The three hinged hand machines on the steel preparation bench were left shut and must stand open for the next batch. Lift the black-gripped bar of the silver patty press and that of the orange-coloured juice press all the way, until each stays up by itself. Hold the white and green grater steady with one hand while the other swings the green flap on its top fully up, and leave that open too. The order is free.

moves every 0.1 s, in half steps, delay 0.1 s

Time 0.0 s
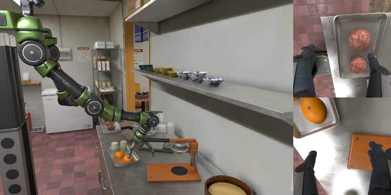C512 R491650546502600502599498516126t500425646i512574647m488574647e429565523 L393650731504600505599496516126t500575645i512426647m488426647e345583644

R497498497 L499498497
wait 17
R498498499t500501500i500499500m500499500 L499496497t500499500i500501500m500501500
R500498504503502497500t500509500i500491500m500491500 L500492496501504498500t500491500i500509500m500509500
R503498514508502492500t500512500i500488500m500488500 L502484490503510497500t500488500i500512500m500512500
R504496532514504486500t500511499i500489499m500489499 L508476480505520493500t500489500i500511500m500511500
R503494549520506482500t500510499i500490499m500490499 L515468469508530490500t500489500i500511500m500511500
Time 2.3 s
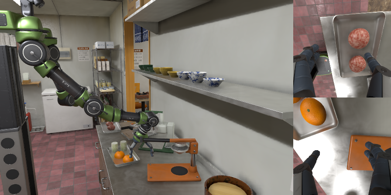C512 R491649548504600505599495515111t500435646i512563647m488563647e428566523 L394649730505600506599494513111t500565646i512436647m488436647e345583644

R498490566526506480500t500511500i500489500m500489500 L520468456509538489500t500489500i500511500m500511500
R494488578527504481500t500512500i500488500m500488500 L526470448510542487500t500489500i500511500m500511500
R485486587528502484500t500512500i500488499m500488499 L532480440510544487500t500489500i500511500m500511500
R477486590529502488500t500512495i500488494m500488494 L536490435510546487500t500489496i500511495m500511495
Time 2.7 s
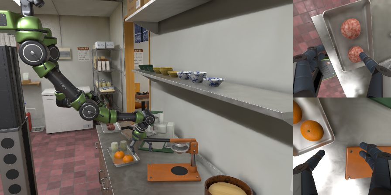C512 R491648559515597518598483511084t500449645i512549647m488549647e421571523 L398644723513599509599488491085t500552646i512449647m488449647e343585639

R469488595529500493500t500512489i500487488m500487488 L541500428510546487500t500489492i500511491m500511491
R465486598531498493500t500513485i500487486m500487486 L542506425508546486500t500487485i500513485m500513485
R459488602530496495500t500511489i500489490m500489490 L545512419508546486500t500488487i500512488m500512488
R456486605531494498500t500511494i500490495m500490495 L547518418508546486500t500489492i500511493m500511493
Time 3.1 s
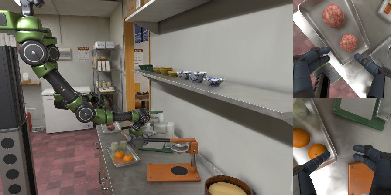C512 R487646577520592534597476508049t500466633i512532633m488532633e415575525 L405644712523597510592482464052t500536635i512466635m488466635e342587633

R451488607530494500500t500510498i500491499m500491499 L550524412511546485500t500490497i500510498m500510498
R448488608530494500500t500512500i500488500m500488500 L552528413511546485500t500489499i500513499m500513499
R447490612529494499500t500512500i500488500m500488500 L550530411510546487500t500488500i500512500m500512500
R443492615529494499500t500507500i500495500m500495500 L553532409508546486500t500488500i500511500m500511500
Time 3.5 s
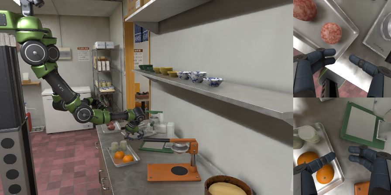C512 R479644596519585550596474506024t500479630i512520631m488520631e411576528 L414648697533594508577478440025t500522630i512480631m488480631e342588628

R443494615528494501500t500505497i500496498m500496498 L553532409508544486500t500496498i500503499m500503499
R441496614528494501500t500503500i500496500m500496500 L553534409509544484500t500497500i500503500m500503500
R443496615529494499500t500505497i500496498m500496498 L551532409511546485500t500496498i500503499m500503499
R443498615529494497500t500510494i500493496m500493496 L550530411510546487500t500491495i500507497m500507497
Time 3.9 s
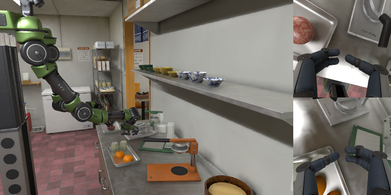C512 R470643616517576563596474506010t500486629i512513630m488513630e408576533 L423654682542591503557476421011t500515629i512487630m488487630e342588625

R446500614529494497500t500501500i500499500m500499500 L552528413510546487500t500499500i500501500m500501500
R447502612528496496500t500503499i500497499m500497499 L551526415510544487500t500497499i500504499m500504499
R450504605528496496500t500497503i500501502m500501502 L548522421508544486500t500503504i500498502m500498502
R454502594526498496500t500502500i500498500m500498500 L542518426507540488500t500502502
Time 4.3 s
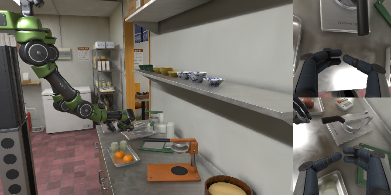C512 R461643636516564575596471504002t500491626i512510629m488510629e407574540 L432659668549587497532479408001t500510627i512491629m488491629e344588624

R464502570519498495500t500497503i500501502m500501502 L532512444506532490500
R475500548514498497500 L521506461505522493500
L511502479
R492498508504500500500
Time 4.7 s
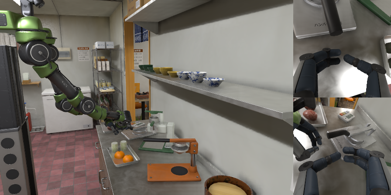C512 R455644649517555582595468502004t500489629i512510630m488510630e408570547 L438661659553585491514481403006t500512629i512489631m488489631e347588624

Ri500501500m500501500
hold
hold
R499498497
hold
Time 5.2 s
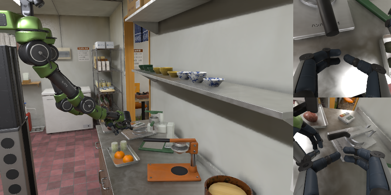C512 R455644649517554582595468501006t500488629i512511630m488511630e408569547 L438662658553584490513481403006t500512629i512489631m488489631e348588624

L499496497
hold
L498496495
hold
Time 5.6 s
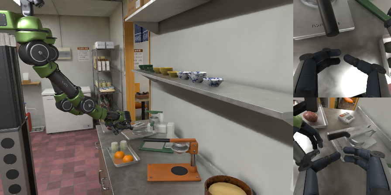C512 R455644649517555582595469501006t500488629i512511630m488511630e408569548 L438661658553584490513481403006t500512629i512489631m488489631e348588624

hold
hold
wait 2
R499496497e500506500
Re497514497 L498496499
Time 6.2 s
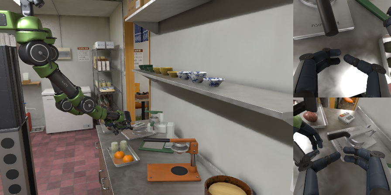C512 R455644649517555582595468501006t500488629i512511630m488511630e408569548 L438661658553584490513481403006t500512629i512489631m488489631e347588624

Re494522493 Le498516499
Re492528492 Le497520497
Re493534491 Le497526497
Re491540490 Le495530496
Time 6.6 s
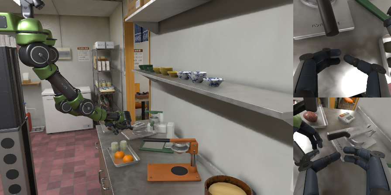C512 R455644649517555582595468501006t500488629i512511630m488511630e407573546 L438661658553584490513481403006t500512629i512489631m488489631e347590624

Re491544490 Le495536496
Re491548490 Le495540496
Re491552490 Le495542496
R499496497e491554490 Le495546496
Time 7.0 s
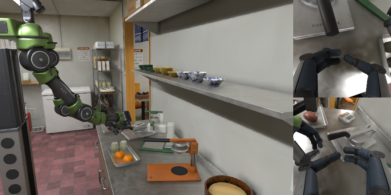C512 R455644649517555582595469501006t500488629i512511630m488511630e405580544 L438661658553584490513481403006t500512629i512489631m488489631e346596622

Re493556491 Le495550496
Re492558492 Le495552496
Re494558493 Le497554497
Re495558496 Le499554497
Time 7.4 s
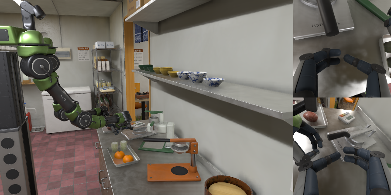C512 R455644649517555582595469501006t500488629i512511630m488511630e403590542 L438661658553584490513481403006t500512629i512489631m488489631e344604621

Re497556497 Le498554499
Re499554497 Le500554500
Re500554500 Le500552500
Re500552500 L499498497e502552501
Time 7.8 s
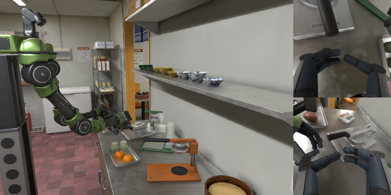C512 R455644649517555582595469501006t500488629i512511630m488511630e402600541 L438661658553584490513481403006t500512629i512489631m488489631e344613621

Re502552501 Le503552503
Re503550503 Le505552504
Re503550503 Le505552504
Re505550504 Le507552505
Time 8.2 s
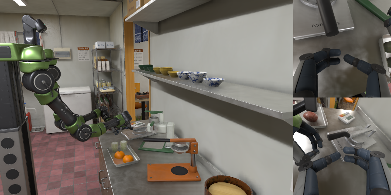C512 R455644649517555582595468501006t500488629i512511630m488511630e402609541 L438661658553585490513481403006t500512629i512489631m488489631e344622621

Re505550504 Le506552507
Re507548505 Le508552508
Re506548507 Le508550508
Re508546508 Le510550508
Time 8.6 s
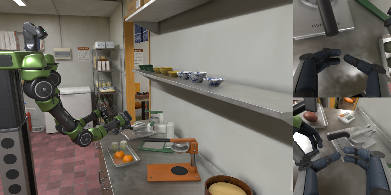C512 R455643649517555582595468501006t500488629i512511630m488511630e403618542 L438661658553585490513481403006t500512629i512489631m488489631e345631621

Re508546508 Le510550508
Re508542508 Le511548511
Re508536508 Le510542508
Re508530508 L499500497e508534508
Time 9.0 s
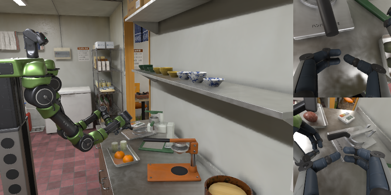C512 R455644649517555582595469501006t500488629i512511630m488511630e404626543 L438661658553584490513481403006t500512629i512489631m488489631e346639623

Re506522507 Le508526508
R499500497e505518504 Le506522507
Re505514504
L499500497
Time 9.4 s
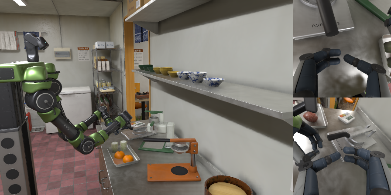C512 R455643649517555582595468501006t500488629i512511630m488511630e404630544 L438661658553584490513481403006t500512629i512489631m488489631e347645624

R499500497
hold
hold
R502508505501498503500
R508518516503494503500 L501500498
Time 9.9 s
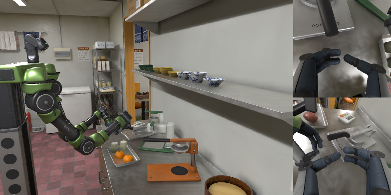C512 R455643649517555582595468501006t500488629i512511630m488511630e405631544 L438661658553584490513481403006t500512629i512489631m488489631e347646624

R519538532505488509500 L512498503
R528558542507482514500 L525498508
R527578539510478517500 L540498514
R522586531511476520500 L550498516
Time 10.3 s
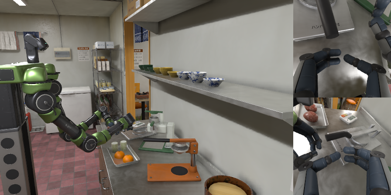C512 R458649654510553584596473506006t500488629i512511630m488511630e409627547 L440661658553584490513481403006t500512629i512489631m488489631e349646625

R513580516509482515500 L552490520501500498500
R504568506 L546480519
R498552499 L531468513501498498500
R497538497 L518454508501496498500
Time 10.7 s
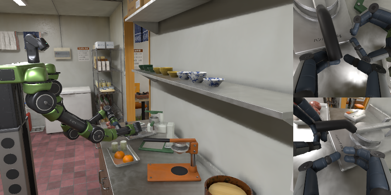C512 R461663659495549587597481516006t500488629i512511630m488511630e418616554 L448660662553584490512481403006t500512629i512489631m488489631e355643630

R497524497e510490508 L514432504501492498500
R496524494 L520404508502488496500i500502498
Rm500501503 L531380513503484497500i500503496
L542368520504482495500i500504496
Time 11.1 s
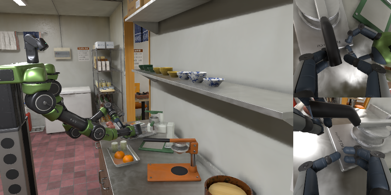C512 R461665660496548588597479516006t500488629i512511630m488511628e420615555 L451652663553584491516480403007t500512629i512486633m488489631e358642632

Rm500501504 L553366524506480496500i500504495
R495522491m500501505 L562370528507480494500
L570376534509480495500
Rm500502506 L580382538510480496500
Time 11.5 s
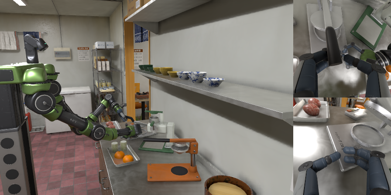C512 R461665660496548588596479516006t500488629i512511630m488510628e420614555 L458632667555584499527481406006t500512629i512489630m488489631e367637638

L588392543513480495500i500502498
L595400546515482495500i500502499
Rm500503506 L602412551515484495500
L608420554515486495500i500501501
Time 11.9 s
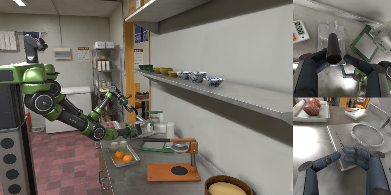C512 R461665659496548588596479516005t500488629i512511630m488510629e420615555 L469617672556582509537484408005t500512629i512490629m488489631e380628645

L614432559515488495500
L618444560515490495500
Rm500503506 L622456562515494495500i500500502
Rm500504506 L623468562513496495500i500500503
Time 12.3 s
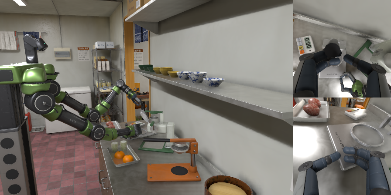C512 R461665659496548588596479516006t500488629i512511630m488510630e420615555 L488604683557580521545491411005t500512629i512490628m488489631e393615650

L623482562509498493500
L619494563508498492500i500499503
L601502553503498493500i500499503
L582508543502498494500
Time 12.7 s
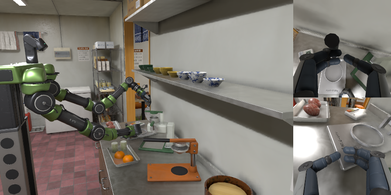C512 R461665659496548588596479516006t500488629i512511630m488510630e420615555 L507599693559576527547494412005t500512629i512490629m488489631e402600654

Rm500505506 L559510531500500496500i500498504
L541508521
L527508513
Li500497504
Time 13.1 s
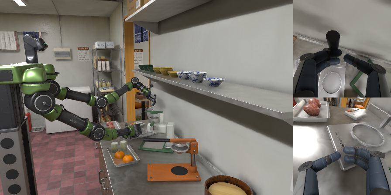C512 R461665659496548588596479516006t500488629i512511630m488511630e420615555 L517600698561574528548493413005t500512629i512490629m488489631e407590656

R497526497 L507506503501502498500i500497505
R497524497 L497506497500502500500i500497505
R497510497 L481508488
R495492496m500501504 L467506480i500498502
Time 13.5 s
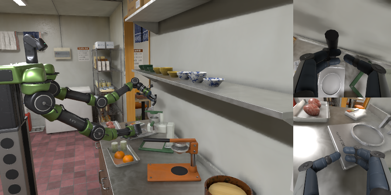C512 R461665659496548588596479516007t500488629i512511630m488513632e420615555 L518600699562573528548493413006t500512629i512489631m488489631e406591656

R492474494m500501503 L459500479i500500499
R493458495 L461496479i500501497
R493458497m500499499 L472494484
Rm500498496 L483496489i500501498
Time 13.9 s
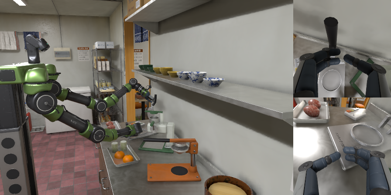C512 R461662659495549587597481516007t500488629i512511630m488514635e418617554 L513601696561574527548493413006t500512629i512488633m488489631e404598654

Rm500497496
hold
L499500497
hold
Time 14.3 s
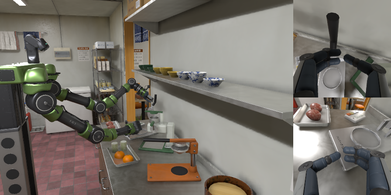C512 R460659659495549587597481516006t500488629i512511630m488511631e418618553 L511601695561574527548493413006t500512629i512489631m488489631e403600654

hold
R497496497
R496494494
hold
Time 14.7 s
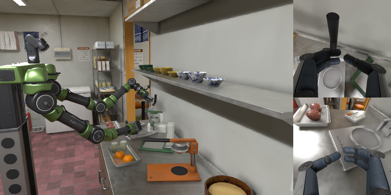C512 R461659659495549587597481516006t500488629i512511630m488511631e418618553 L511601695561574527548493412006t500512629i512489631m488489631e403600654

hold
L498496495
hold
hold
hold
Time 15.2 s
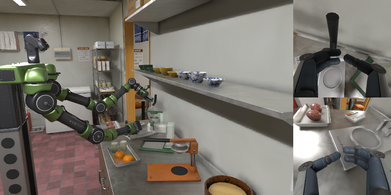C512 R460659659495549587597481516006t500488629i512511630m488511631e418618553 L511601695561574527548493412006t500512629i512489631m488489631e403600654

R499494497501504498500t500494500i500506500m500506500 L494498493501502498500
R500488496503510497500t500486500i500514500m500514500 L488500488502504496500
R502478494504520495500t500479502i500520502m500520502 L477500477502510494500
R506470492506530492500t500475513i500525513m500526513 L468500467501514492500
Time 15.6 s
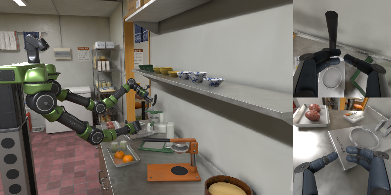C512 R461658658499548588597480513024t500479630i512520631m488520631e417620552 L510601694563573527546493412006t500512629i512489631m488489631e402601654

R507466488509538489500t500475515i500527515m500528515 L463502459502520490500
R511464485510544487500t500476511i500526511m500526511 L464504452503522488500
R513466484510546487500t500477505i500526504m500526504 L465506449503522488500
R516468483510546487500t500482501i500517501m500516501 L466508447501522487500
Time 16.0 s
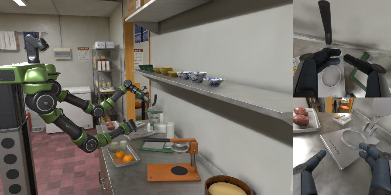C512 R463652657521544587596473490089t500447645i512553646m488553647e408629546 L504601687569569520536491407006t500512629i512489631m488489631e398608652

R516472478512546488500t500486500i500513500m500512500 L467510445500522489500
R516476476512546488500 L469510444502522490500
R517478475510546487500t500496500 L472508443503522488500
R519480475511546485500m500501500 L473508441503522488500
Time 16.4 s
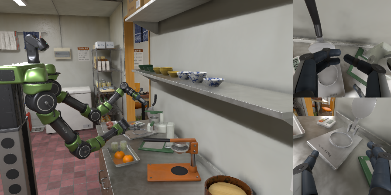C512 R467648654547537580588468464123t500430646i512570647m488569647e400636540 L499603678576564512524490403006t500512629i512489631m488489631e393615649

R522482474511546485500 L475508442501522487500
R522484474511546485500 L475510440500522489500
R524484473510548487500 L475510440502522490500
R522486472510546487500 L478512439502520490500
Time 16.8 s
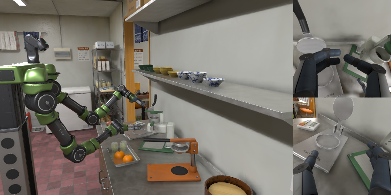C512 R471645649569528566572464440124t500429646i512570647m488570647e393640536 L495605669581559503510490401006t500512629i512489631m488489631e388621646

R525486471511546485500 L478510439503520488500
R525488471511546485500 L478510439503522488500
R525488471511546485500 L480510440503522488500
R527488472512546486500 L481510438501522487500
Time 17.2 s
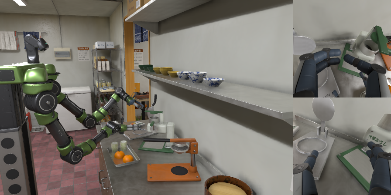C512 R476643645587519546550463421124t500429646i512570647m488570647e388642535 L492607658584553493498491400006t500512629i512489631m488489631e384626642

R527488472513546484500 L483512437500522489500
R529486473513544484500 L484510435502522490500
R531486474513544484500 L486510436503522488500
R533486473513544484500 L488512434503522488500
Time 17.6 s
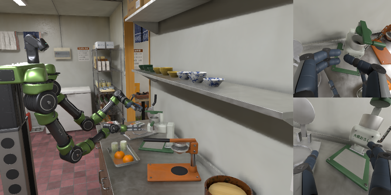C512 R481641640597508523524466409124t500429646i512570647m488570647e387641537 L489608648586548483485493401006t500512629i512489631m488489631e381630639

R535486473516544483500 L491512433502524486500
R537482474517542481500 L494512432502524486500
R539482475518540482500 L497512436501524487500
R535480478517536481500 L499510441503522488500
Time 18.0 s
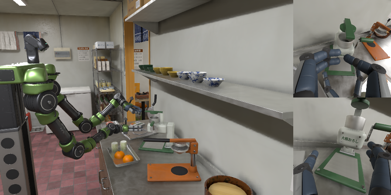C512 R488639635600497498497473404124t500429646i512570647m488570647e389638543 L488611637587541472471496404006t500512629i512489631m488489631e379633635

R528482484515528485500 L501506451502518490500
R521486487511520489500 L501504466501512492500
R510490491 L502502479
L500500489
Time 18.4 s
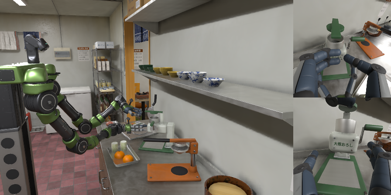C512 R493636632598490482480481404124t500429646i512570647m488570647e392634549 L488612629586536464462498408006t500512629i512489631m488489631e379634632

L498500495500502500500
L497498497
hold
L499498497
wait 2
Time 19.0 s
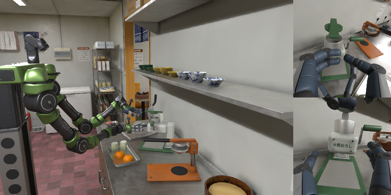C512 R493636632598490481479482404124t500429646i512570647m488570647e393633550 L488612629586536463461498408006t500512629i512489631m488489631e379633632

L499500497
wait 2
R505498493t500505500i500495500m500496500 L502498496
R515498489 L506498496
R532496485t500504500i500495500m500496500 L509498493
R546494484t500504500i500496500m500496500 L512498492
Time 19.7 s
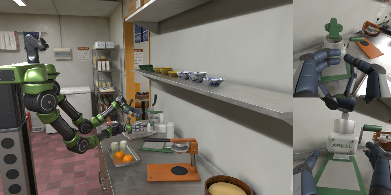C512 R494636632598490481479482404116t500433646i512566647m488567647e393633550 L488612629585536463461498408006t500512629i512489631m488489631e379633632

R547492487t500504500i500496500m500496500 L514498493
R541492489t500504500i500496500m500496500 L514498493
R532496490t500504500i500496500m500496500 L514498493
R524496490t500504500i500496500m500496500 L514498493
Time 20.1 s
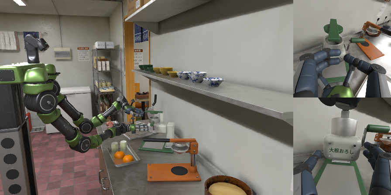C512 R502635630598490481479482404105t500438646i512561647m488561647e397632551 L491613628585536463461498408006t500512629i512489631m488489631e381632632

R514496493t500501500i500496500m500496500 L515498491
Rt500499500i500501500m500496500 L513500490
Ri500501500m500496500 L513498490
Rm500496500 L514498493
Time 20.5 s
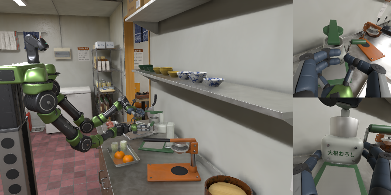C512 R505635629598490481479482404102t500439646i512560647m488556647e398631551 L494613627585536463461498408006t500512629i512489631m488489631e382631632

Rm500496500 L516496494
Rm500501500 L516496494
Rt500512501i500491501m500493500 L513494495
Rt500524501i500482501m500483500 L511490494
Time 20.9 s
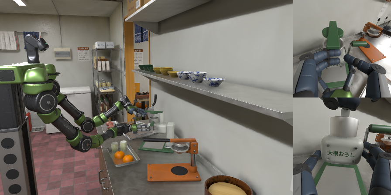C512 R505635629598490481479482404102t500438646i512560647m488555647e398631551 L497612626585536463461498408006t500512629i512489631m488489631e384630632

Rt500532500i500475501m500475500 L509478495500498500500
L507460494497496501500
Rt500531499i500473500m500473499 L508438492496492500500
L513418490496490500500
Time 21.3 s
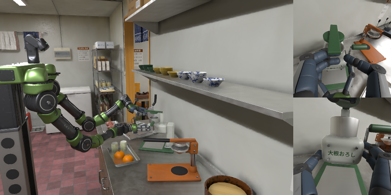C512 R505635629598490481479482404096t500443646i512558647m488554647e398631551 L498609626586536464462497407006t500512629i512489631m488489631e386629632

L522410488496488500500
L536408487497488503500
L548414483497488501500
L558420481499488502500
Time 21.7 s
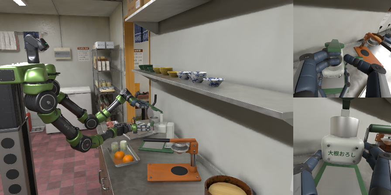C512 R505635629598490481479482404096t500443646i512558647m488554647e398631551 L503594625588536469468494405006t500512629i512489630m488489631e391625633

L568432478500490500500
L576440478500490500500
L584454476500492500500
L586466475501494498500
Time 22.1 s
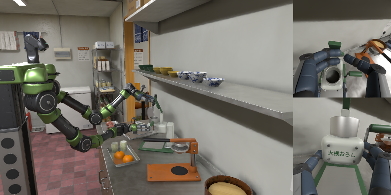C512 R504635629598490481479482404096t500443646i512558647m488554647e398631551 L513584622589536473474494404006t500512629i512489630m488489631e401615632

L577480476503496499500i500499501
L563490479
L547498485502498501500
L535500489500498500500
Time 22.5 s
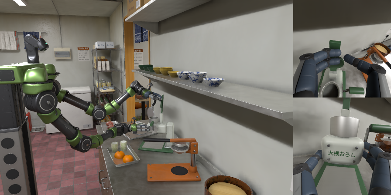C512 R504635629598490481479482404096t500443646i512558647m488554647e398631551 L527580618590536476476494403006t500512629i512489630m488489630e409606630

L521502491
R503498497 L509502493
L498502495m500498503
L486502498
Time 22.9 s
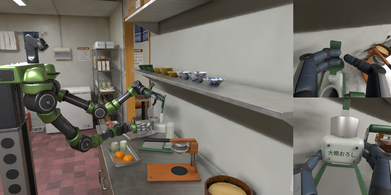C512 R504635629598490481479482404096t500443646i512558647m488554647e398631551 L530580618590536477477494403005t500512629i512489630m488491628e411603630

L471502503m500497504
L461502505m500497504
L458502506m500499501
L463498506m500501499
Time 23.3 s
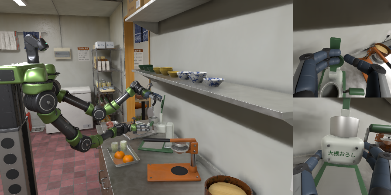C512 R504635629598490481479482404096t500443646i512558647m488554647e398631551 L525580619590536477477494403006t500512629i512489631m488488632e409606630

L475500503
L487498499
hold
hold
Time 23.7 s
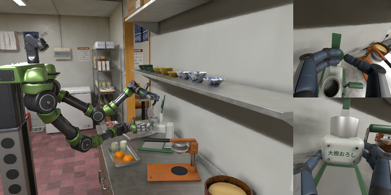C512 R504635629598490481479482404096t500443646i512558647m488554647e398631551 L521580620590536477477494403006t500512629i512489631m488489631e406609630

R502498496t500523500i500479501m500479500 L492500499
R494498498t500508501i500493501m500493501 L485500500
R483498499t500499500i500501500m500501500 L470500505
R471500503t500498500i500502500m500502500 L455496509
R454502507t500497500i500503500m500503500 L436496512
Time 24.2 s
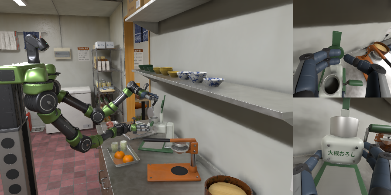C512 R503635629598490480479482404099t500441645i512560647m488556647e398631551 L519580620590536477477494403006t500512629i512489631m488489631e405611631

R443502507t500497500i500504500m500504500 L422496515
R445504507t500488500i500511500m500513500 L423496513
R455502505501500498500t500490500i500508500 L434498512
R466502503 L453500509
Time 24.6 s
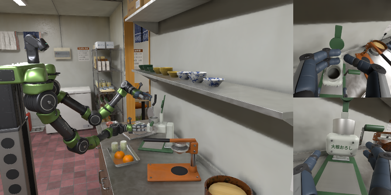C512 R495636631598490481479482404117t500432646i512568647m488565647e393634549 L506580623590536477477494403006t500512629i512489631m488489631e400617632

R478500500 L470500505
R487498499 L484500502
L492498499
hold
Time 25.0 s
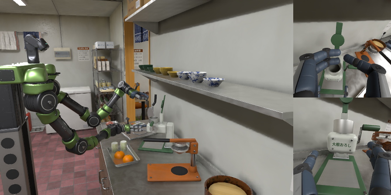C512 R491636631598489481479482404124t500429645i512570647m488570647e391634549 L502580625590536477477494403006t500512629i512489631m488489631e396620633

hold
R499498497
hold
R499498493501498503500t500509500i500492500m500492500 L493500497
R498498490502496505500t500513500i500488500m500489500 L483502495501502498500
R495498476504490510500t500512500i500489500m500489500 L465510490501506498500
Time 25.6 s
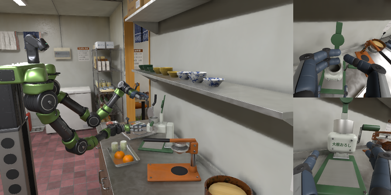C512 R491636631598490481480482404114t500434646i512565647m488565647e391635549 L501580625590536477477494403006t500512629i512489631m488489631e396620633

R489496459508484518500t500512500i500489500m500489500 L446518478502510496500
R478496432509480525500t500512500i500489500m500489500 L436532460505514498500
R469492409511478531500t500512500i500489500m500489500 L437544437507516499500
R460490388512478533500t500512493i500489496m500489496 L450554418511518500500
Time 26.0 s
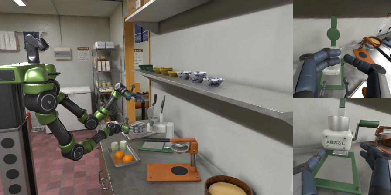C512 R489636624599502490490484402084t500450646i512551647m488551647e388639540 L493584621589535472471496404006t500512629i512489631m488489631e391625632

R457490376512478533500t500512489i500488492m500489492 L468562404512518503500
R455490370510480532500t500512485i500487485m500487485 L487568401513516505500
R455488370509484530500t500511490i500488488m500488488 L501572399513516505500
R457486369510486528500t500511494i500490492m500489492 L512576399513514505500
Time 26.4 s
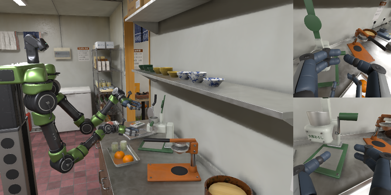C512 R482636603598522503505491401051t500466633i512534635m488534635e379647521 L488595605586539466462502407006t500512629i512489631m488489631e386631625

R460486368508488527500t500510498i500490497m500490497 L518578399513514505500
R462486367508490527500t500512499i500488499m500489499 L525580400513514505500
R466486369506490526500t500512500i500488500m500488500 L528582401513514505500
R472486371506492526500t500510500i500488500m500488500 L532586403511514505500
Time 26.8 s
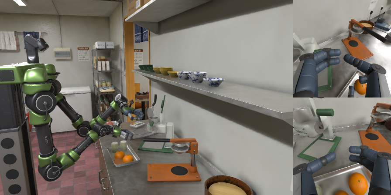C512 R475634581592537511513497401025t500479629i512521631m488521631e369649506 L491609588581544462455507411006t500512629i512489631m488489631e384633617

R479484374506492526500t500504498i500497499m500496499 L534588404511514505500
R486484379505494528500t500502500i500497500m500497500 L535590406510514506500
R493484387505496528500t500503499i500497499m500497499 L536590409508514506500
R501484394505498528500t500509496i500493497m500493497 L535592411508514506500
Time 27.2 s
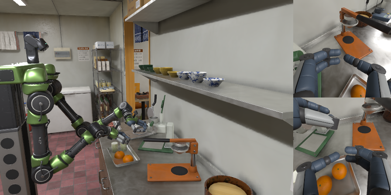C512 R472632560585550518518503402010t500486629i512514630m488514631e361648502 L497624572577549459447511416006t500512629i512489631m488489631e386632611

R510486402505500530500t500501500i500499500m500499500 L537594411508514506500
R523486414502502531500t500504498i500496499m500496499 L537594411508516508500
R537488427502504531500t500497503i500501502m500501502 L534594413507518509500
R549490445501506533500 L532590414505518513500
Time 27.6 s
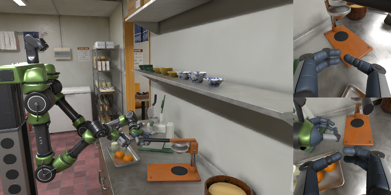C512 R474630544575563520518509402001t500491627i512509629m488509629e366649505 L504640556571554454439513422006t500512629i512489631m488489631e390629605

R560494465501510533500t500497502 L530584419505518515500
R559496483498510530500 L523568429505516513500
R549498497499510523500 L515548448504514510500
R532498502498506514500 L506528470
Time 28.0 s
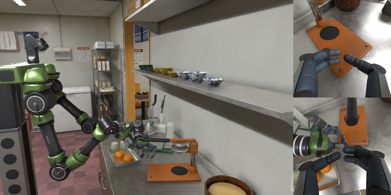C512 R483629538563576517511513401005t500488629i512511631m488510631e384647506 L509654543561560449431510429006t500512629i512489631m488489631e400619599

L499512487500504504500
R503496503499502502500
hold
R497498501
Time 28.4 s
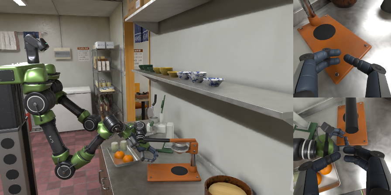C512 R486629538559579515508513401005t500488629i512511631m488510631e391646507 L510657540558562448429509431006t500512629i512489631m488489631e404614597

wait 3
R497500503 L497496503
R496500505 L496496505
hold
hold
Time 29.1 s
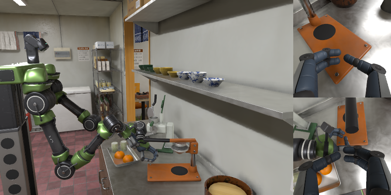C512 R486629538559579515508513401005t500488629i512511631m488510631e391646507 L510657540558562448429509431006t500512629i512489631m488489631e404614597

L497498503
hold
hold
R511498500 L496506498
R526498500 L497514497
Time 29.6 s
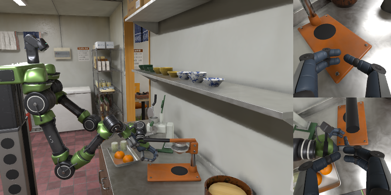C512 R486630539559579515508513401005t500488629i512511631m488510631e391646507 L509657541558562448429509431006t500512629i512489631m488489631e404614597

R548498499 L498532495
R560496497 L499544497
R557486498 L498548499
R544472499499500497500 L497540501
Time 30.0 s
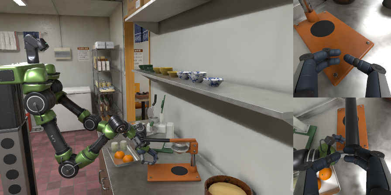C512 R495629538559579515508513401005t500488629i512511631m488510631e396644507 L510663540558562448429509431006t500512629i512489631m488489631e405613597

R525456502499502493500 L496530500
R513442501499504487500 L495522502
R513414501497508475500 L490522502
R522384500498510464500i500498498 L490520502
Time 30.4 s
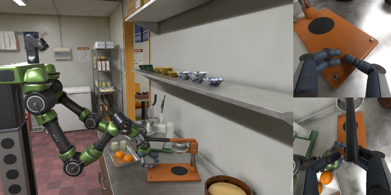C512 R499624538562577514507512401006t500488629i512513633m488510631e402642508 L510666539559562448429509430005t500512629i512489631m488490629e407611596

R536368502496510457500i500498497 Lm500499503
R547366502496510453500 Lm500499503
R559370503495508450500i500498498
R568376503494508448500 Lm500498504
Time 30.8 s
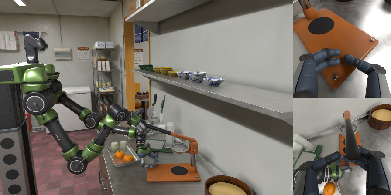C512 R505604538579561508503510401005t500488629i512511630m488510631e407640509 L510666539559562448429510431006t500512629i512489631m488490629e408610596

R577384502494508448500
R585392503493506449500 Lm500498505
R596398503493504449500i500500502
R605406503493504449500 Lm500498505
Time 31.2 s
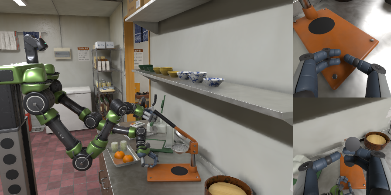C512 R517585538593536503501506400005t500488629i512510628m488510631e414636511 L510666539559562448429510431006t500512629i512489631m488489629e408610596

R616416503493504449500i500501503
R622424503495502450500i500502504 Lm500497505
R629434502493502454500
R634444500494500456500i500502505
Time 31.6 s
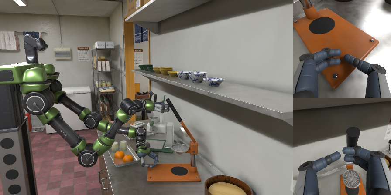C512 R535571538600508500500503400005t500488629i512509628m488510631e421632513 L510666540559562448429510431006t500512629i512489631m488490630e408610596

R641456500495500459500i500503506 Lm500497505
R644470502496498464500
R643484499495498470500i500504505 Lm500497505
R635494498497498477500i500504504
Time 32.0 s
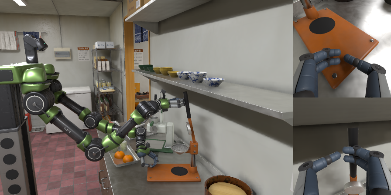C512 R556563539599484499500501400004t500488629i512510631m488509629e431624513 L510666540559562448429510431006t500512629i512489631m488489631e408610596

R612502497498498484500m500502502
R588508498i500499498 Lm500496504
R564510498500498496500i500498497m500503503
R546510500
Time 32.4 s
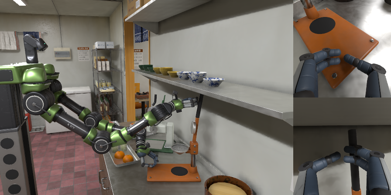C512 R573562538597475499499499400005t500488629i512512633m488510629e441613513 L510666540559562448429510431006t500512629i512489631m488489631e408610596

R530508500m500503504
Ri500500499
R504506502m500503504
R490506502m500503505 L493520501
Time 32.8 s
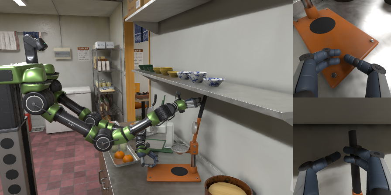C512 R576562538597475499499499400005t500488629i512511631m488510629e443610513 L510666539559561448429510431006t500512629i512489631m488488631e408610596

R475506503 L493504501
R461504501 L492486503m500497504
R455498499m500500499 L490468502
R457494499m500498497 L491454501
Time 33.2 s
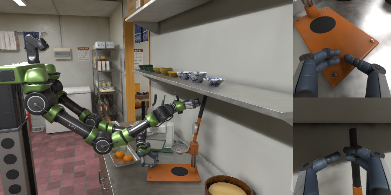C512 R573564538597475500500499400007t500488629i512511630m488513634e441613513 L510666540558563448429509431006t500512629i512489631m488488633e406612596

R469494502 L493458501m500501499
Lm500502497
Lm500503497
hold
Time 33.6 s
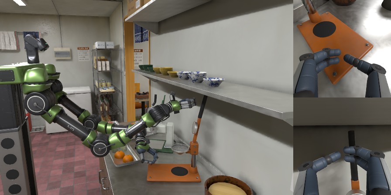C512 R568563538597475500500499400006t500488629i512511630m488511631e438617512 L509660540558562448429509431006t500512629i512489631m488488632e405614597

L497498501m500501499
R496498500
hold
hold
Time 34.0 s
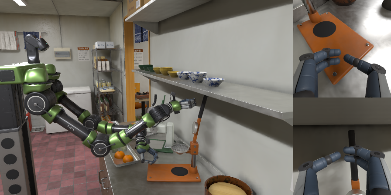C512 R568563538597475500500499400006t500488629i512511630m488511631e438617512 L510660540558562448429509430006t500512629i512489631m488489631e404614597

L496496500
hold
L496498500
hold
R497496503
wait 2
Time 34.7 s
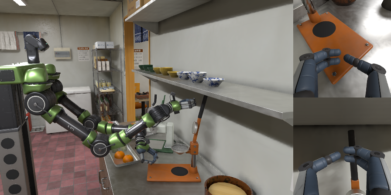C512 R568563538597475500500499400006t500488629i512511630m488511631e438617512 L509660540558562448429509431006t500512629i512489631m488489631e404614597

R485498500t500491500i500509500m500508500 L493488501t500509500i500492500m500491500
R470498500t500483500i500517500m500517500 L485478505t500517500i500483500m500483500
R440498499t500477506i500524506m500523506 L469462511t500523506i500477506m500476506
R412496498t500474516i500522515m500522514 L448448520t500525516i500478514m500478514
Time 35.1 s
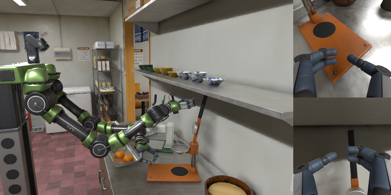C512 R566563538597475500500499400028t500476630i512522631m488522631e437618512 L508658540558562448429509431029t500524630i512478631m488478631e403615597

R389496495t500474514i500522513m500522513 L422442530t500526514i500477513m500477513
R377496494t500477508i500526508m500526508 L404440538t500523508i500472508m500473508
R379496493t500475502i500529503m500529503 L399446540t500526503i500476504m500476504
R388498494t500479502i500522502m500522502 L406452539t500521501i500479501m500479501
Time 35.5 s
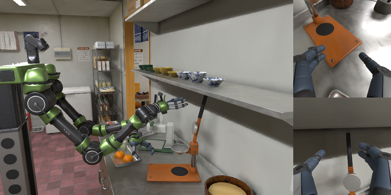C512 R548563537597475500500499400092t500445645i512554646m488553646e427627511 L496649545559562448429509430093t500555645i512445646m488446646e393626599

R414498494t500487501 L427462530500502500500
R439500496t500493499i500506499m500507499 L450474520t500507499i500491499m500491499
R466498499t500497499m500504499 L474484511m500495500
hold
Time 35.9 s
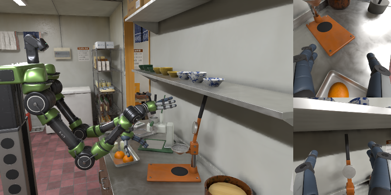C512 R534563536597475500500499400126t500426646i512572647m488572647e417635511 L484643549558562448428509431126t500574645i512427646m488427646e384633602

Ri500501500m500501500 L495498502
hold
R497498501
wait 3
L500498500
hold
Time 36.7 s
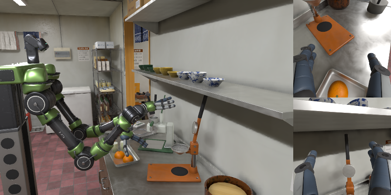C512 R533563536597475500500499400126t500425645i512574646m488574647e416635511 L484642550558562448428509431126t500575645i512426646m488426647e383634603

hold
hold
hold
hold
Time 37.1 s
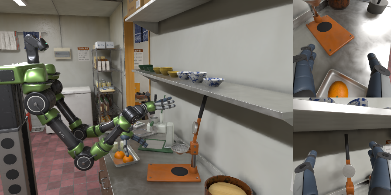C512 R534563536597475500500499400126t500425645i512574646m488574647e416635511 L484642550558562448428509431126t500575645i512426646m488426647e383634603

hold
hold
hold
hold
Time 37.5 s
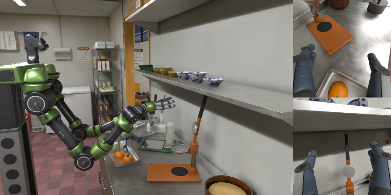C512 R533563536597475500500499400126t500425645i512574646m488574647e416635511 L484642550558562448428509431126t500575645i512426646m488426647e383634603

done
